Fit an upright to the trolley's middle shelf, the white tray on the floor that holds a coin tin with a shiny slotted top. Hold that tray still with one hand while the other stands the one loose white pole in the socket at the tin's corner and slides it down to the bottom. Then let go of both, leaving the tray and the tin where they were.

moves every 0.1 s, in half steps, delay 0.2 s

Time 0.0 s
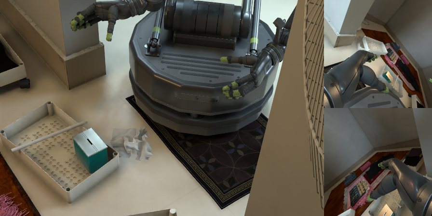C543 R459708546457532416410488541096t515488623i521606624m504606625r487607622l472604602e483652634 L557728523403525505501484599096t515512623i521394624m504394625r487393622l472396602e640661588

hold
R499500498
R499502491504496502500
R498506478508490505500e499506494
R498512464511482510500e499512491
R496520454518476515500e499516487
R495526440523470519500e494520482 L500498500
R496530430528464523500e493524476
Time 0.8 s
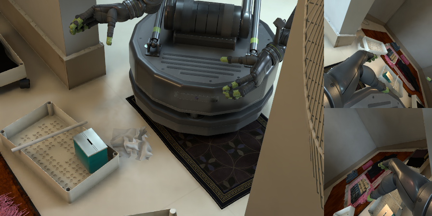C543 R459710540463535414407481531096t515488623i521606624m504606625r487607622l472604602e483654631 L557728523403525505501484599096t515512623i521394624m504394625r487393622l472396602e640661588

R495538429533460529500e491526473
R494546427539456535500e492528470
R491556426545454541500e491530466
R487564431550452545500e491530461
R480570435554450549500e489530458
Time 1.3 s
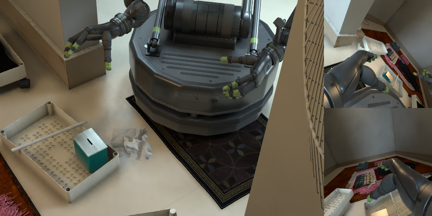C543 R459722521482554418413452487096t515488623i521606624m504606625r487607622l472604602e481662623 L557728523403525505501484599096t515512623i521394624m504394625r487393622l472396602e640661588

R473576446558450552500e490530455
R467582459560452551500e489530453
R458584471563452551500e489528451
R451584484563452549500e489526451
R448578498563452544500
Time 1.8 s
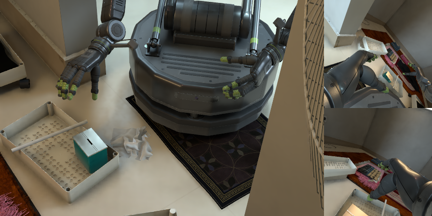C543 R452744508481583448460445427096t515488623i521606624m504606625r487607622l472604602e478670610 L557728523403525505501484599096t515512623i521394624m504394625r487393622l472396602e640661588

R446572511560454539500
R447562520557458534500
R447556529556460528500e495518452
R455546534554462521500e498516453
R462538534549464516500e496512458
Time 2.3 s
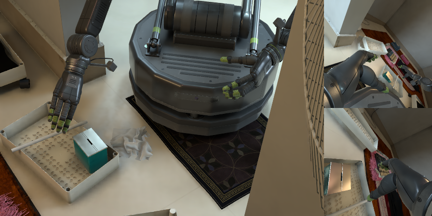C543 R436764511461591486512490401096t515488623i521606624m504606625r487607622l472604602e474676597 L557728523403525505501484599096t515512623i521394624m504394625r487393622l472396602e640661588

R466528534541468511500e494510462
R474520531535472505500e494508466
R481514527530478503500e495506473
R486510524524482502500e496504477
R491506517518488499500e497502483
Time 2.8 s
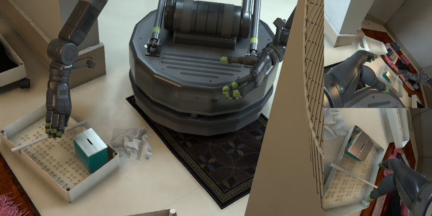C543 R427773520452588507539529412096t515488623i521606624m504606625r487607622l472604602e473678589 L557728523403525505501484599096t515512623i521394624m504394625r487393622l472396602e640661588

R494502510511492498500e498502489
Re500502496
hold
hold
hold
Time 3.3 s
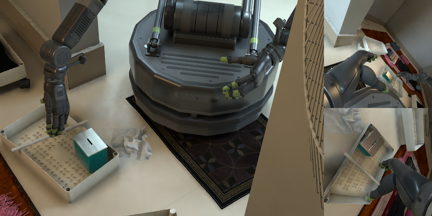C543 R425775524451586515548541422096t515488623i521606624m504606625r487607622l472604602e472679585 L557728523403525505501484599096t515512623i521394624m504394625r487393622l472396602e640661588

hold
hold
R500496500
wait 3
R501504502e463492517 L501504502e518502480
R499512503e414484532 L499514503e539508456
R500516504e395478527 L501516502e543512447
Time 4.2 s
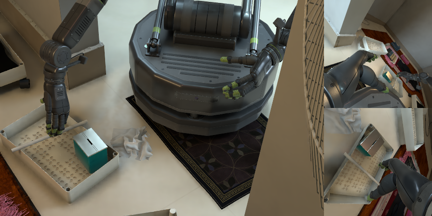C543 R425775524451586515548541422096t515488623i521606624m504606625r487607622l472604602e469678586 L557728523403525505501484599096t515512623i521394624m504394625r487393622l472396602e642661586

R502506499e405472512 L501506497e535506454
Re441476502 Le520500472
L500496500
hold
hold
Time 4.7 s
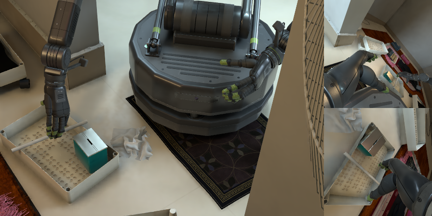C543 R425777524451586515548541422096t515488623i521606624m504606625r487607622l472604602e451673589 L557730522403525505501484599096t515512623i521394624m504394625r487393622l472396602e649663577

hold
Ri501500500r500494501l500499501
Ri502500500m501500500r500467498l502482507
Rm502500500r502438474l505451500
Ri502500500r502444453l507437474
Rr503469452l505456454
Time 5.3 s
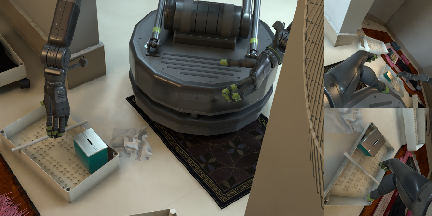C543 R425777524451586515548541422096t515488623i522605624m504606625r487596623l472600605e451673589 L557730523403525505501484599096t515512623i521394624m504394625r487393622l472396602e649663577

Rl503484459
hold
Rl501500496
Rr501500498l501500498
Li501500500r500507501l500501500
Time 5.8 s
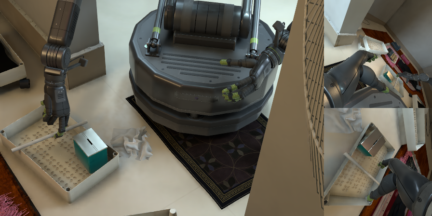C543 R425777524451586515548541422096t515488623i524605624m506606625r490540570l478539562e451673589 L557730523403525505501484599096t515512623i521394624m504394625r487393622l472396602e649663577

Rr500500498 Li502500500m501500500r500533498l502518507
Rr500500498l500500499 Lm502500500r502561474l505549500
Li502500500r502555453l507563475
Rr500500498 Lr504531452l505544455
Lr502506471l503516461
Rr500501499 Lr500501488l501501482
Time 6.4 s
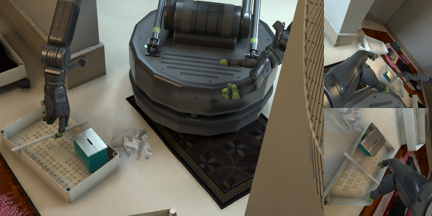C543 R425777524451586515548541422096t515488623i524605624m506606625r490540567l479539560e451673589 L557730523403525505501484599096t515512623i523395624m506394625r490457587l477456592e649663577

Lr500500494l501500493
R500500500t500505501i500492501m500495500 Ll501500495
R501504502501500502500t500510501i500486501m500489500 Ll501500498
R501508502t500511501i500486501m500488500 Ll500500499
R501510502503500501500t500513500i500489500m500488500
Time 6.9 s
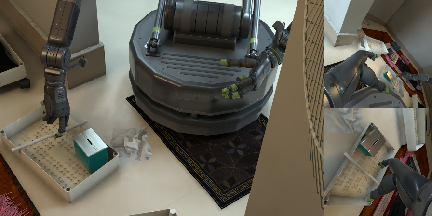C543 R425777524451586515548541422096t515491624i524600625m506604625r490540566l479539560e451673589 L557730523403525505501484599096t515512623i524395624m506394625r490460566l479461560e649663577

R503512501503500501500t500512500i500489500m500488500 Ll500499499
R503516501t500513500i500489500m500488500
R501518502501500502500t500513500i500489500m500488500
R501520502504500502500t500512500i500488500m500488500
R503520501t500510500i500495500m501488500
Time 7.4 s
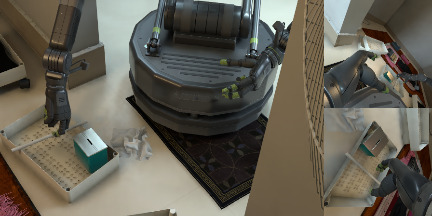C543 R425781524450585517547543423057t515510624i524581626m506584625r490540566l479539560e453675585 L557730523403525505501484599096t515512623i524395624m506394625r490460566l479461560e649663577

R500522500501500502500t500508500i500494500m501495500
R501522502t500502500m500495500
R500520500501502502500t500503500
R501520502i500497499m500497499
R500516500t501512497i499493498m500494498r500500498l500501498
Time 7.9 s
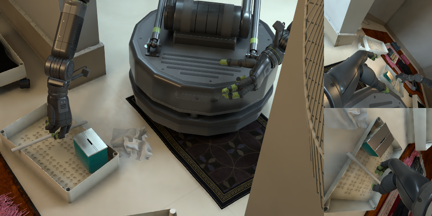C543 R425788525449584518546545424034t515522624i524570626m506571625r490540566l479539560e455677579 L557730523403525505501484599096t515512623i524395624m506394625r490460566l479461560e649663577

R500514500t500501500i500499500m500499500r499500500l500501500
R500512500i500502501m500501501
R501512502r500500501l500500501
R500508500i500502500
R500508500
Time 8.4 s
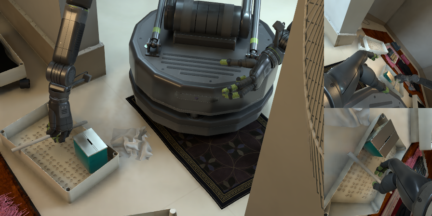C543 R425792525449584519546545424026t515526624i524567625m506568625r490540566l479540559e456678575 L557730523403525505501484599096t515512623i524395624m506394625r490460566l479461560e649663577

R500506500
hold
hold
hold
R500498500t500506500i500495500m500495500
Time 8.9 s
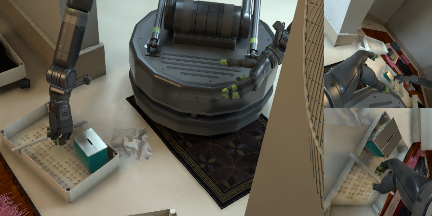C543 R425794525449584519546545424030t515524624i524569625m506569625r490540566l479540560e456678572 L557730523403525505501484599096t515512623i524395624m506394625r490460566l479461560e649663577

hold
Ri500495500m500495500
Rt500504500i500495500m500495500
Rt500504500i500495500m500495500
Rt500504500i500495500m500495500
Rt500504500i500495500m500494500
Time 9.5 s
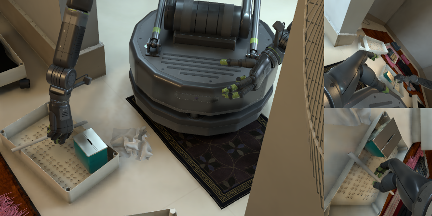C543 R425794525449584519546545424016t515531624i524562625m506562626r490540566l479540560e456678572 L557730523403525505501484599096t515512623i524395624m506394625r490460566l479461560e649663577

Rt500504500i500495500m500494500
Rt499500500i500495500m500497500
Rt500504499i500498500m500498499
Rt501512496i499496498m500495497r500500498l500500498
Rt502519493i498494497m499493496r500500497
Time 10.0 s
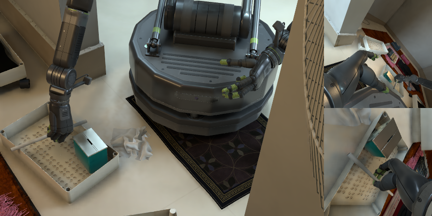C543 R425794525449584519546545424009t515533625i524556626m506556626r490540566l479540560e456678572 L557730523403525505501484599096t515512623i524395624m506394625r490460566l479461560e649663577

Rt502520492i498492496m499491495l501500497
Rt502519493i498490496r500500497
Rr500500497l501501498
Rl501500498
Rr500500497l500500498
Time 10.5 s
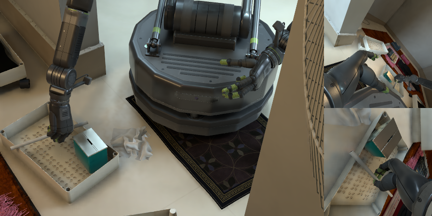C543 R425794525449584519546545424006t515536624i524557625m506556625r490540562l479540557e456678572 L557730523403525505501484599096t515512623i524395624m506394625r490460566l479461560e649663577

R500492500 L495498499t500495501i500508501m500505500
R500478500501500497500r500501497l500500498 L485496495497504502500t500490501i500514501m500511500
R498464501504502491500 L472494491495506503500t500489501i500514500m500512500
R497450499504506484500r500501498l500501498 L456492484490510503500t500487500i500511500m500512500
R504442495506508478500 L441492479489512504500t500488500i500512500m500512500
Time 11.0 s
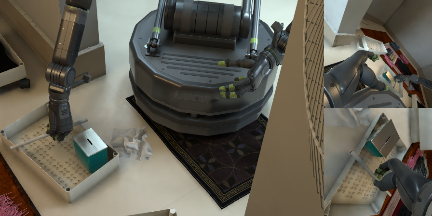C543 R425791525451585520547545424005t515536624i524557625m506555624r490541558l479540553e454677576 L554730521403524507504486599082t515503624i524408625m506403625r490460566l479461560e647664575

R516438488509508472500m500493497r499501498l500501498 L430490476488514507500t500487500i500513500m500512500
R534438475510508469500 L424488473485516506500t500487500i500512500m500512500
R556444465510510466500 L423488471485518506500t500488500i500512500m501512500
R568448458512512465500 L421488472485518506500t500490500i500505500m501512500
R568450458512512465500 L420488470485518506500t500492500i500505500m500505500
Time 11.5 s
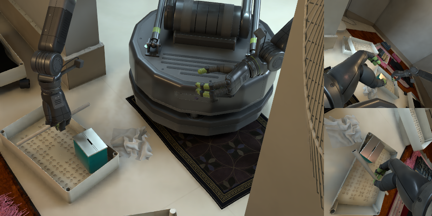C543 R431777521473592529551539423005t515536624i524557625m507555625r490542556l478541551e447673581 L537728516403521516516497599049t515486624i524424625m506420625r490460566l479461560e641672566

R563448461511510463500 L420488470485516506500t500498500m500505500
R556448465511510463500 L421488472485516506500t500497500
R548448467510512466500 L424488473485516506500t500494499i499504499m500505499
R546448471510512466500 L425488472485516506500t500499500i499500500m500501500
R540446474510512466500 L428488473487516505500t500499500i500499500
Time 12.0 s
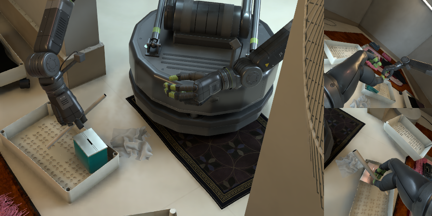C543 R449763511507591540555530422005t515536624i524557625m507555625r490542556l478541551e446673575 L515725508406517529531512594032t515477624i524431625m507430625r490460566l479461560e627680548

R537448476510510466500 L433488477487514505500
R533452478510510469500 L442490481489512504500
R530458480509508472500 L450492483490510503500
R526466485507506477500 L460492484493508504500
R522470487505506481500 L468492489495508503500
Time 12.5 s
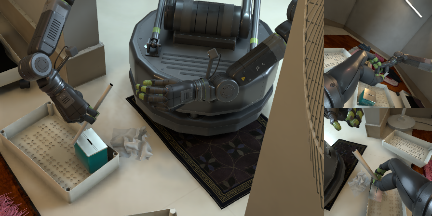C543 R462749505540579546554520419005t515536624i524557625m507555625r490542556l478541551e446673567 L496722501410517540543526587030t515475624i524431625m506431625r490460566l479461560e608682531

R517476493505506485500 L474492492495506503500
R510484494504504491500 L482494492497504502500
R507490496501502495500 L489496497497502499500
hold
L498498501
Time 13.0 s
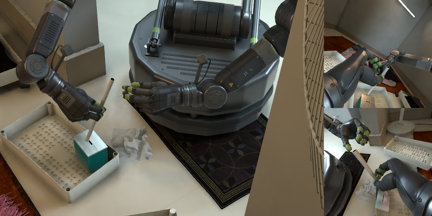C543 R466744502551572547553517417005t515536624i524557625m507555625r490542556l478541551e447674565 L489721499412517544547530583030t515475624i524430625m506431625r490460566l479461560e601681526

L500498500
hold
L498498501
L492498502502500496500
L482498501504500491500
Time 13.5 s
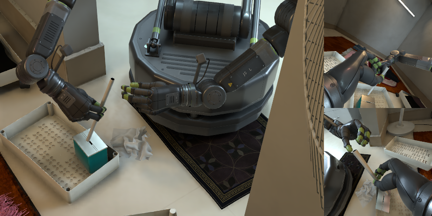C543 R466744502551572547553517417005t515536624i524557625m507555625r490542556l478541551e447674565 L489722499412517544547530583030t515475624i524430625m506431625r490460566l479461560e600681526

L473498502505502485500
L466500506506502483500
L463504508504500484500
L465508511503500489500
Ri498489496m499494498r500501500l500501500 L470508513
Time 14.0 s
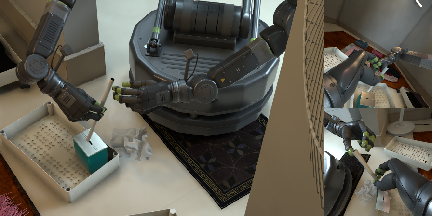C543 R466744502551572547553517417005t515536624i524557625m507555625r490542556l478541551e447674565 L482722500414525545550521584030t515475624i524430625m506431625r490460566l479461560e599680524

L476510514
L483506510
L491502505
L497500502
hold
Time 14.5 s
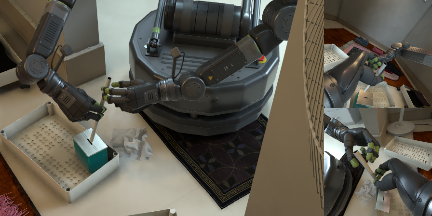C543 R466744502551572547553517417005t514536624i524556625m506556625r490543556l478542551e447674565 L475725503415527546551518584030t515475624i524430625m506431625r490460566l479461560e591680525

Rt504517494m499492496
hold
hold
hold
L503496501
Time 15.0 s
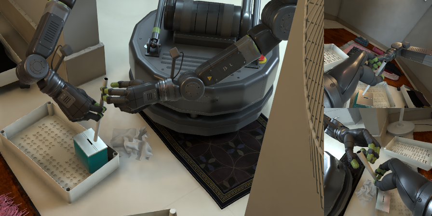C543 R466744502551572547553517417004t514537624i524556625m506556625r490543556l478542551e447674565 L475725503415527546551518584030t515475624i524430625m506431625r490460566l479461560e591680525

hold
hold
Rt505517494 L501496502
hold
L500496500501500497500t500498500i500502500m500502500
L489494497505502488500t500496500i500505500m500505500
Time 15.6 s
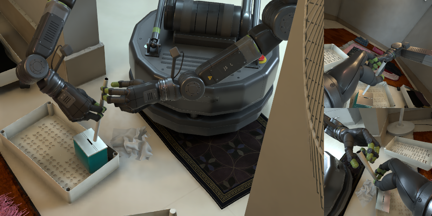C543 R466744502551572547553517417004t514537624i525557625m506556625r490543556l478542551e447674565 L475725503415527546551518584030t515475624i524430625m506431625r490460566l479461560e591680525

Rt505517494i497488495 L476490495506502478500t500496500m500505500
L479490496505502476500t500496500i500505500m500505500
L490494499504500479500t500496500i500505500m500505500
Li500505500m500505500
L502498499501500497500t500496500i500505500m500505500
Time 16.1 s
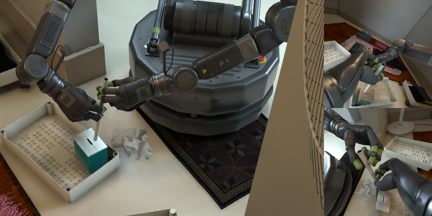C543 R466744502551572547553517417004t515537624i524556625m506555625r490543556l478542551e447674565 L472724502421539548554506584018t515470624i524437625m506438625r490460566l479461560e591677516

Lt500496500i500505500m500505500
Lt500496500i500505500m500506500
L501496502t500501500i500505500m500501500
Li500505500
Lt500498500i500503500m500503499
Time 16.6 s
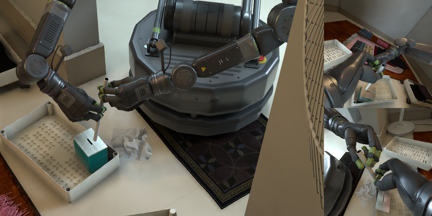C543 R466744502551572547553517417004t515536624i524556625m506555625r490543556l478542551e447674565 L472725502422539548554504584008t515467625i524445626m507443626r490460566l479461560e592677516

Lt500490498i499502499m499506498r500500499l500500499
Lt501485495i498504497m499509496r500500497l500500497
Lt501487496i499503498m499507497l501500497
Lt501487496i499504498m500509496r500500497
Lt501487496r500500497l501499498
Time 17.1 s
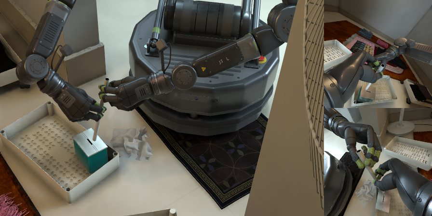C543 R466744502551572547553517417004t515536624i524556625m506555625r490543556l478542551e447674565 L472724502422539548554505584004t515465624i523448624m506444626r490460563l479461557e592677516

Lt501485495i499505498m499510495l500500498
Lt501488496i499504498m499508496
Lt500495499i500501500m500503499r500500501l500501500
Lt500501500i500499500m501499500l500500501
Rt504517494i496486494m500495498 Lt500506501i500496501m500496501
Lt500506501i500496500m500495501
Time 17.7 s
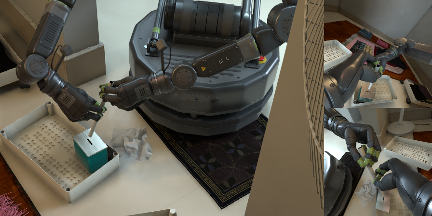C543 R466744502551572547553517417005t516536624i525557626m506554625r490543556l478542551e447674565 L472724502422539548554505584000t515460623i523449624m507447625r490460561l479461555e592677516

Lt500505500i500496500m500496500
Lt500506500i501493500m500494500r500500501l501500501
Li501492501m500493500r500500502l500500502
Li501493501m500495500
Li500495501r500500502l500500502
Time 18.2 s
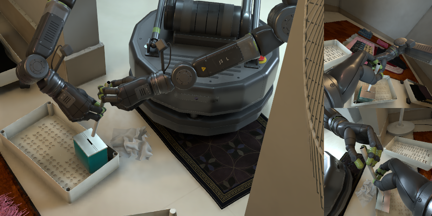C543 R466744502551572547553517417005t516536624i523557625m506554625r490543556l478542551e447674565 L472724502422539548554504584017t515470624i523440624m507437626r490460563l479461557e592677516

Lr500500502
Rt502517494 L503498498r500500502
L505498497l500500501
L505498497
Lm499501500
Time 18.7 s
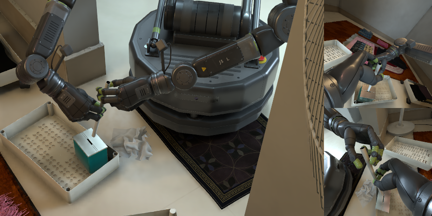C543 R466744502551572547553517417005t516536624i523557625m506555625r490543556l478542551e447674565 L472725501422539548554504584022t515472624i523435625m507435626r490460566l478461559e592677515

hold
L501498502
hold
L501500495509502507500
L503502489519502512500t500499501i500502500m500503500
L504500491514502508500t500496501i500505500m500506500
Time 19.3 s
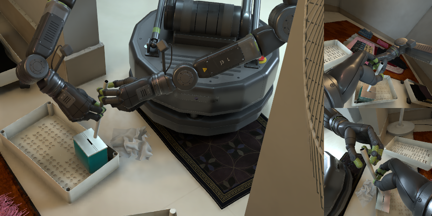C543 R466744502551572547553517417005t515536624i523557625m506555625r490543556l478542551e447674565 L472725501422539548554504584021t515472624i523435625m506435626r490460566l478461559e592677515

Lt500496500
L500496500501500502500t500494500i500505500m500506500
Lt500494500i500505500m500506500
Li500505500m500506500
Lt500500499i500506500m500501499
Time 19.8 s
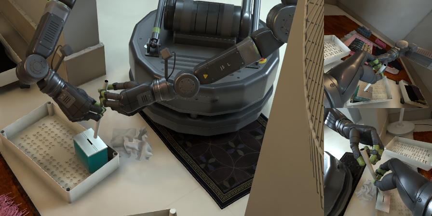C543 R466744502551572547553517417005t515536624i523557625m506555625r490543556l478542551e447674565 L473725500420530552555500584010t515467625i523441625m506442626r490460566l478461559e590676514

L501498502t500492498i500503499m500504498
Lt501484494i499505497m500506496r500500497l501500498
Lt502477492i498507496m500508496
Lt502479492i498509496r500500497l501500497
Lt502481493m499509496r500500497
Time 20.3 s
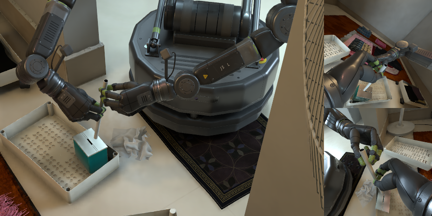C543 R466744502551572547553517417005t515536624i523557625m506555625r490543556l478542551e447674565 L473725500420530552555500584006t515465624i524443625m506445625r490460564l479461559e590676514

Rt502517494i499488495 Lr500500497l501500498
Lr500500497l501500498
hold
Rt501514496i498490497m500496498 Lr500500497l500500498
Rt500505499i499496499m500498500
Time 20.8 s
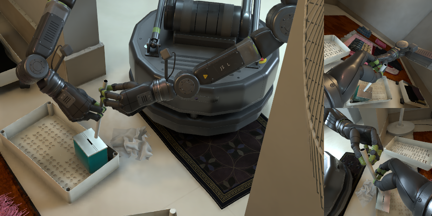C543 R466744502551572547553517417005t515536624i524557625m506555625r490543556l478542551e447674565 L473725500420530552555500584005t515464624i524443625m506445625r490460560l479461555e590676514

Rt500499500i499500500m500501500 Lm500508496l500500498
Rt500499500i499501500
Rt500498500i500502500m500503500 Lr499499499l500499498
Rt500498499i500502499m500503500
Rt500495499i500505499m500507500r500500501l500500501
Rt500489500i500510500m500512500r500500503l501498503 Lr500499499l500499499
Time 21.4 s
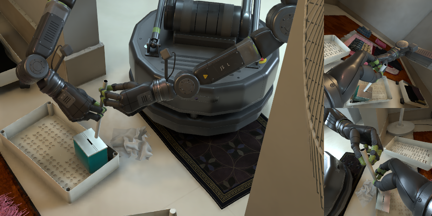C543 R466744502551572547553517417009t515533625i524559626m506556625r490543556l478542551e447674565 L473725500420530552555500584005t515464624i524443625m507445625r490460557l479460552e590676514

Ri500510500m500512500r500499503l501497504
Rr500498506l500499504
Rt500499500i500503500r500499504l500500502 Lr500498499l500499500
Rr500500504l500500502
R500496500r500500502
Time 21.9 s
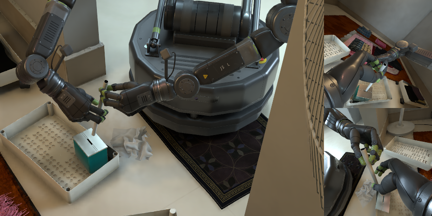C543 R466744502551572547553517417032t515523624i524570625m506570625r490541561l478540555e447674565 L473725500420530552555500584005t515464624i524443625m507445625r490459556l478459551e590676514

R494486494r500500502l500500502
R485476486r500500502l501500502
R473480486501508506500r500500502
R464492494501516513500
R463504503501522518500r500499501l500499501 L506496503
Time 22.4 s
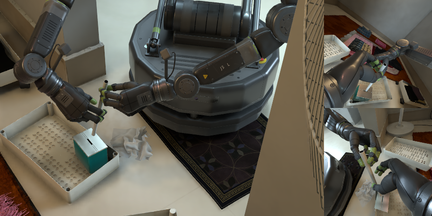C543 R465741501551572547553517417032t515524624i524570625m506570625r490541564l478540558e446673564 L473725500420530552555500584005t515464624i524443625m507445625r490457556l478458551e590676514

R462516511502526522500 L514496504498500501500
R464522514502528522500 L523498503498498504500
R464522514502528522500 L528498504497498506500
R464522514502528522500 L536496506495498508500
R462522515503528524500t500502500i500499500m500498500 L544494507496498509500
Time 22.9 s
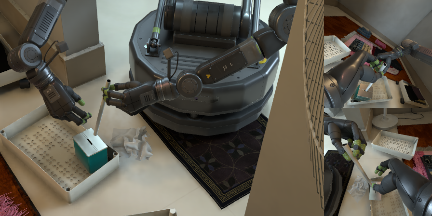C543 R453745501547580537529526408032t515524624i524570625m506570625r490540566l478539559e444672574 L476725500419529551554502584005t515464624i524443625m507445625r490457556l478458551e594677516

R465522516503526524500t500505500i500496500m500495500 L549494508494498510500
R468524517503528524500 L553496511493498511500
R473528521502528522500t500501500i499500500m500499500 L554498510494498510500e541510534
R475530521502528522500t501506499i499497500m500497499r500500499 L553498508495498512500
R477532525503528524500t500501500i500499500m500499500r500500499 L549504508494498510500
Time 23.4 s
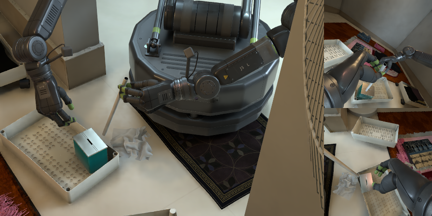C543 R443752505537589528497531405024t515528624i524567625m506566625r490540566l478539559e446672583 L488724502416525548552511585005t515464624i524443625m507445625r490457556l478458551e606680523

R481534527503526524500t501507498i500496499m500495498r500500498l501501499 L542514505495498508500
R484538528503526524500t500498500i501499500m500501500r500500501l501500500 L532522500497500506500t503481493i497510496
R488540530501528525500t500498501r500500501 L520528498498500504500
R490540534501528525500i500501501l500500501 L510528497
R491542536502526522500 L504526495
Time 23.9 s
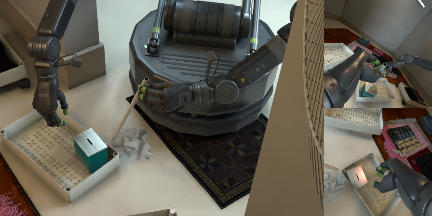C543 R437763512523595522466529410018t516531623i524565625m506564624r490540565l479539559e455675590 L499728503414521546550518585005t516464624i524443625m507445625r490457556l478458551e610681528

R492544537502528522500t500499500 L501522495499500498500
R495546538503528524500 L500520496
R505552544499526522500e572518497 L501516497
R517556548491520517500e563512500 L499512498
R528552551487514510500e555506507 L501510497501500497500
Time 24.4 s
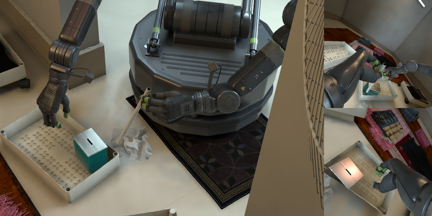C543 R434775521509598519439520423022t515528624i524565626m506566625r490540566l479539560e473680591 L500735502414522546550519585005t516464624i523443625m507445625r490457556l478458551e604682528

R534544545483508503500e545502509 L499506498
R531536537484502500500
R527530530486500499500
R519520521490502499500
R514512515493502500500
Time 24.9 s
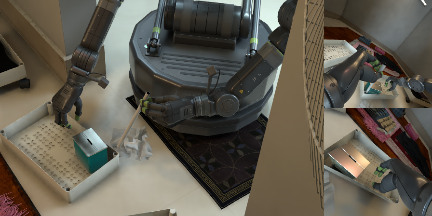C543 R441788532505600505432507427023t515528624i524565626m506566625r490540566l479539560e482681593 L500737502414523546550518585005t516464624i523443625m507445625r490457556l478458551e603681528

R506504506
R502500503
hold
hold
R503504505496500500500 L499504503498500501500
R507510508493500500500 L497510506497498502500
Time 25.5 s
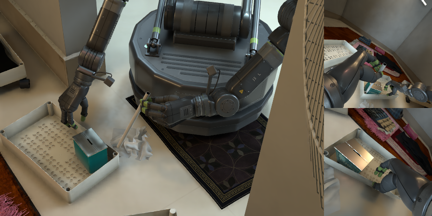C543 R443791535505600501431504427023t515528624i524565626m506566625r490540566l479539560e484681593 L500737502414523546550518585005t516464624i523443625m507445625r490457556l478458551e603681527

R508518509492500498500 L496512509495498503500
R507522508489500497500 L495514512493498504500
R505524504491500496500 L495514512495498503500m499507497
R501520502494500497500 L496510509497498502500
R498514501495500496500 L499506505496498500500
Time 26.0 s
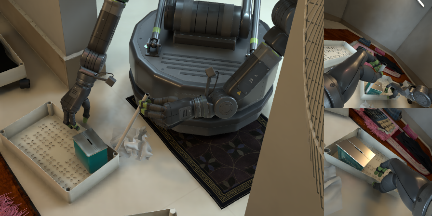C543 R445796537507600493431500427023t515528624i524565626m506566625r490540566l479539560e481682590 L499741503413523544548522585005t516464624i523443625m507445625r490457556l478458551e597682530

R499508503 L499504505
R500502500499500498500
hold
hold
Rt500503500i500496500m500498501
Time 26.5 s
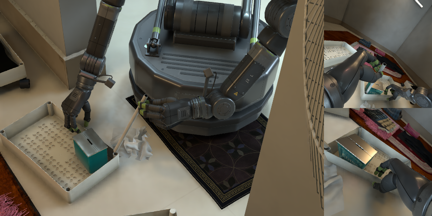C543 R445799537510599491431500427023t515528624i524565626m506566625r490540566l479539560e478683586 L498743505412524542547524585005t516464624i523443625m506445625r490457556l478458551e594682531

Rt500505500i500494500m500496501
Ri500494500m500495500
Rt500505500i500494500m500494500
Rt500504500i500494500m500494500 Lt502482493
Rt500504500i500494500m500495500
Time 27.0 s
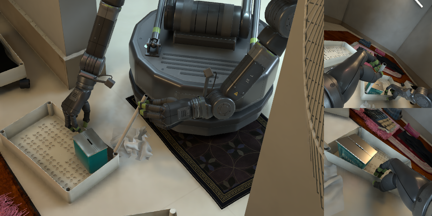C543 R445799537510599491431500427013t515532624i524560626m506561626r490540566l479539560e478683586 L498743505413524542547524585005t516464624i523443625m506445625r490457556l478458551e595682531

Rt500504500i500493499m500494499
Rt500504500m500494499
Rt500505500i500498499m500495500
Rt500501500i499498500m501500500
Rt500507497i498495498m500498498r500500499l500500499
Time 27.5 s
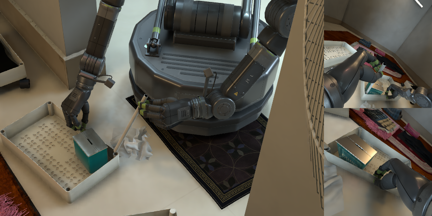C543 R445799537510599490431500427000t515538625i524553626m506553626r490540566l479539560e478683586 L498743505413524542547524585005t516464624i523443625m506445625r490457556l478458551e595682531

Rt501514494i498491497m499494496r500500497l501500497
Rt502518492i497489495m499492495
Rt502517493r500500497 L500498500
Rr500500497l501500497 L498500497
L497504495
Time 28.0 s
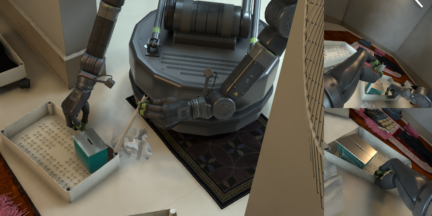C543 R445799537510599491431500427000t515540624i523552626m506552624r490540563l479539557e478683586 L498743505413524542547524585005t516464624i523443625m506445625r490457556l478458551e594682531

Rr500500497 L498504497
Ri498490496r500500497l500500498 L500504500
L504504500
L509504499t501482494i499511496
Rm499493497r500501498l500501498 L510502501
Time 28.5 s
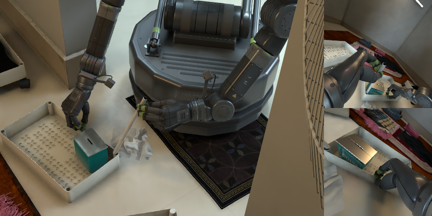C543 R445799537510599491431500427000t515540624i523552626m507552624r490540559l479539553e478683586 L498744504413524542547524585005t516464624i523443625m506445625r490457556l478458551e591682530

L510502501
L505502501
Rr499501499l500501499 L501502502
L498500501
hold
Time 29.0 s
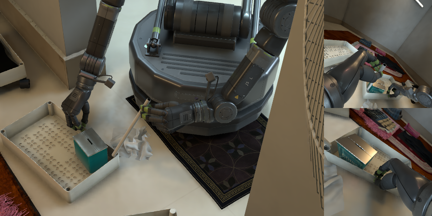C543 R445799537510599491431500427000t515540624i523552626m506552625r490541557l479540551e478683586 L500746504412524542547524585005t515464624i524443625m506445626r490457556l478458551e590682530

Rr500502499l500501500
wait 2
L502492499
L500486500
L498484504501502497500
L494486506503502494500
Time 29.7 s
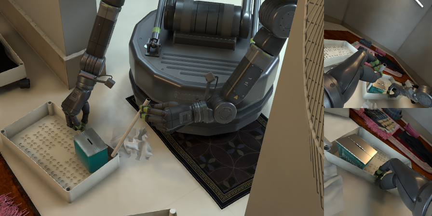C543 R445799537510599491431500427000t515540624i523552626m506552625r490543556l478542551e478683586 L499745503413524542547524585005t515464624i524443625m506445626r490457556l478458551e592682530

L494488506503500494500
L496490505503500494500
Lt503482493
L500496500
hold
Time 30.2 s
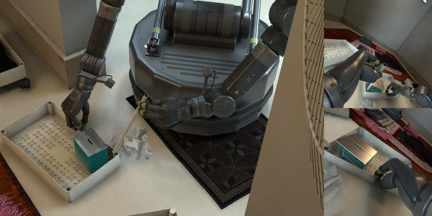C543 R445799537510599491431500427000t515540624i523552626m506552625r490543556l478542551e478683586 L498743505414527544549520585005t515464624i524443625m506445626r490457556l478458551e598682530

hold
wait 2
L497500499
L496504498
Rt501516494 L498504497
L502504499
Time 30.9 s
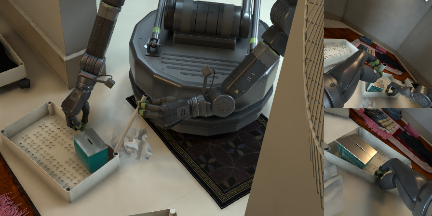C543 R445799537510599491431500427000t515540624i523552626m506552625r490543556l478542551e478683586 L497743505414527544549519585005t515464624i525443625m506445626r490457556l478458551e597682530

L504504500
L507502500
L510502501
L510502501
L505504501
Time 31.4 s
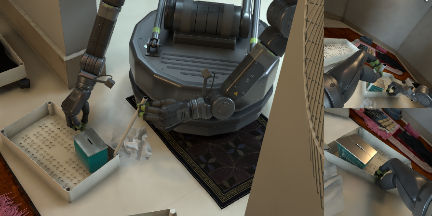C543 R445799537510599491431500427000t515539624i523552626m506552625r490543556l478542551e478683586 L498744504414527544549519585005t515464624i525443625m506445626r490457556l478458551e596682530

hold
L498500501
Lt504482494
hold
hold
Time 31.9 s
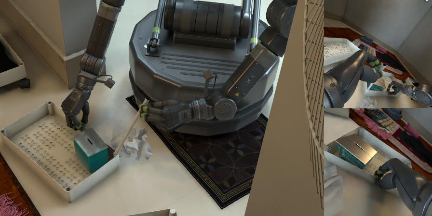C543 R445799537510599491431500427000t515539624i523552626m506552625r490543556l478542551e478683586 L499746504414527544549519585005t515464624i525443625m506445626r490457556l478458551e595682530

L497494502498500497500
L489490504498500492500
L477486504498500485500
L464484502499500479500
L456484500500500477500
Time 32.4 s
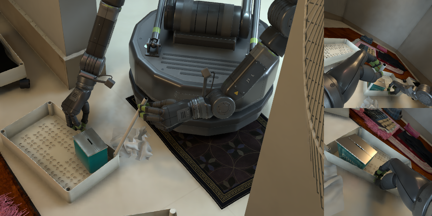C543 R445799537510599491431500427000t515540624i523552626m506552625r490543556l478542551e478683586 L497745505416531543550518585005t516464624i525443625m506445626r490457556l478458551e598682530

L451484499499500475500
L450488502499500475500
L452492501500500477500
L459498501499500479500
L467504499499500482500
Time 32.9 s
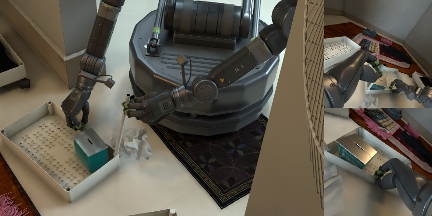C543 R445799537510599491431500427000t515540624i523552626m506552625r490543556l478542551e478683586 L485742505425549544553506585005t516464624i525443625m506445626r490457556l478458551e596680524

L478508502498500489500
L487510501499500494500
L496512500i497511495m499507497
L500512500
L501510502
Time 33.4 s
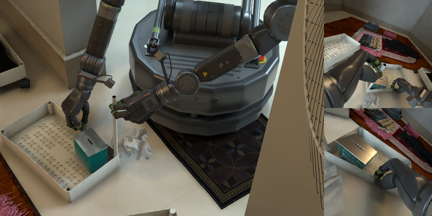C543 R445799537510599491431500427000t515540624i523552626m506552625r490543556l478542551e478683586 L478745505431558543553500585005t516464624i525443625m506445626r490457556l478458551e589679521

L501506502
L500502500
hold
hold
hold
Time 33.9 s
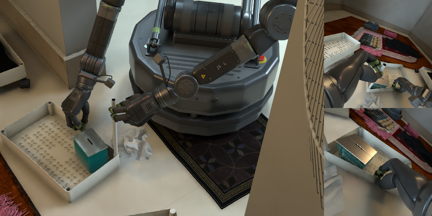C543 R445799537510599490431500427000t515540624i523552626m506552625r490543556l478542551e478683586 L478747505431558543553501585005t516464624i524443625m506445626r490457556l478458551e587679522

Rt500508497i499495498m500496498 Lt501491497i499506498m500503499
Rt500501500i500500501m500499500 L503500501t499500500i500501500m500501500
Rt500499500i500501500m500501500 Lt500501500i500499500m500499500
Rt500499500i500502500m500502500 Lt500502500i500498500m500498500
Rt500498500i500504500m500503500 Lt500502500i500498500m500497500
Rt500498500i500503500m500503500 Lt500502500i500497500m500496500
Rt500491500i500510500m500509500r500499504l501498502 Lt500507500i500492500m500490500r500502504l500502503
Ri500509499m500509500l500499503 Lt499508500i499492500m500489500r500501504l500501503
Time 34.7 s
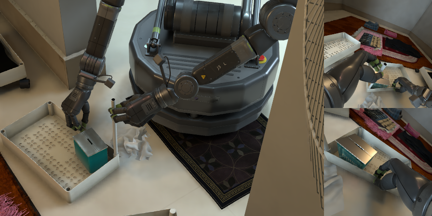C543 R445799537510599491431500427004t515537624i524555626m506555625r490543556l478542551e478683586 L478748505431558543553500585010t516467625i525440625m506443626r490457556l478458551e587679522

Rt500494500m500508500r500498507l501498506 Lr500502507l501502506
Rl500499504 Ll501500503
Rt500499500r500501503 Lr500500504l500500503
Rr500500502l500500502 Lr500500502l500500502
Rr500500502 L505494497t500504500i500496500m500497500r500500502
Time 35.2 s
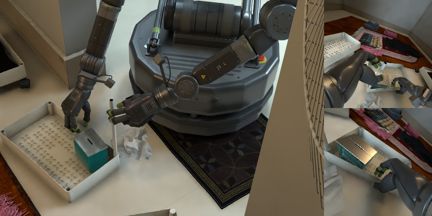C543 R445799537510599491431500427021t515529624i524565625m506565625r490541563l478539557e478683586 L478748505431558543553500585028t515475625i524432625m506431626r490459563l479460556e587679522

Rr500499503 L514486492t500509500i500490500m500491500
R500490500501500502500r500499501l501500501 L529476486t500513500i500487500m500488500r500500502l500500501
R502480499503500505500r500499501 L542464480
R502464499508500509500l500500501 L551454484
R500448493513500513500 L555448495l501501501
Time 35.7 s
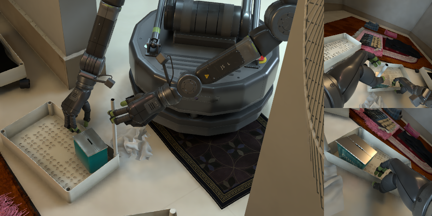C543 R445798537509599491431500427022t515528624i524565625m506565625r490540566l479539559e480682589 L482744502431558543553500585049t515485625i524421626m506421626r490459566l478460558e596678518

R495442491515500517500 L551450505
R492442491514500515500 L546456508
R493448492512500512500t500494500i500506500m500506500e536492518 L538464505
R496456493511500510500t500491500i500509500m500509500e519494517 L531470505
R497466495507500508500e512494512 L524476505
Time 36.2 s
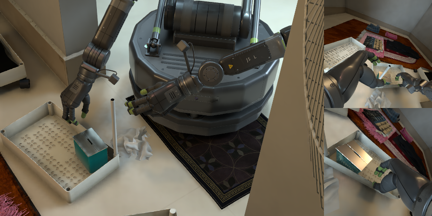C543 R444786535498600502431500427022t515528624i524565625m506565625r490540566l478539559e493681595 L495733502431558543553500585055t515488625i524418625m506419626r490459566l479461560e611674513

R497476495503500505500e505496509 L516482504
R498484497502500503500 L511490503
L504496502
hold
hold
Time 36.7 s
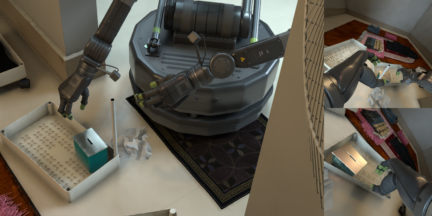C543 R443778534492599508431500427040t515520624i524574625m506574625r490540566l478539559e496679598 L501728503431558543553500585055t515488625i524418625m506419626r490459566l479461560e619672512

hold
hold
hold
hold
hold
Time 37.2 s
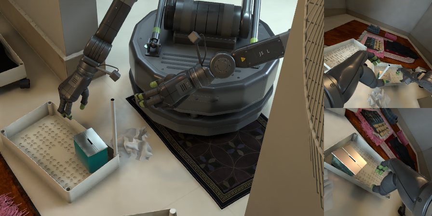C543 R443778534492599508431500427040t515519624i524574625m506574625r490540566l478539559e496679598 L501728503431558543553500585055t515488625i524418625m506419626r490459566l479461560e619672512

hold
hold
hold
hold
hold
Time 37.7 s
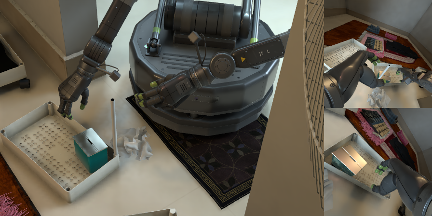C543 R443778534492599508431500427040t515519624i524574625m506574625r490540566l478539559e496679598 L501728503431558543553501585055t515488625i524418625m506419626r490459566l479461560e619672512

done
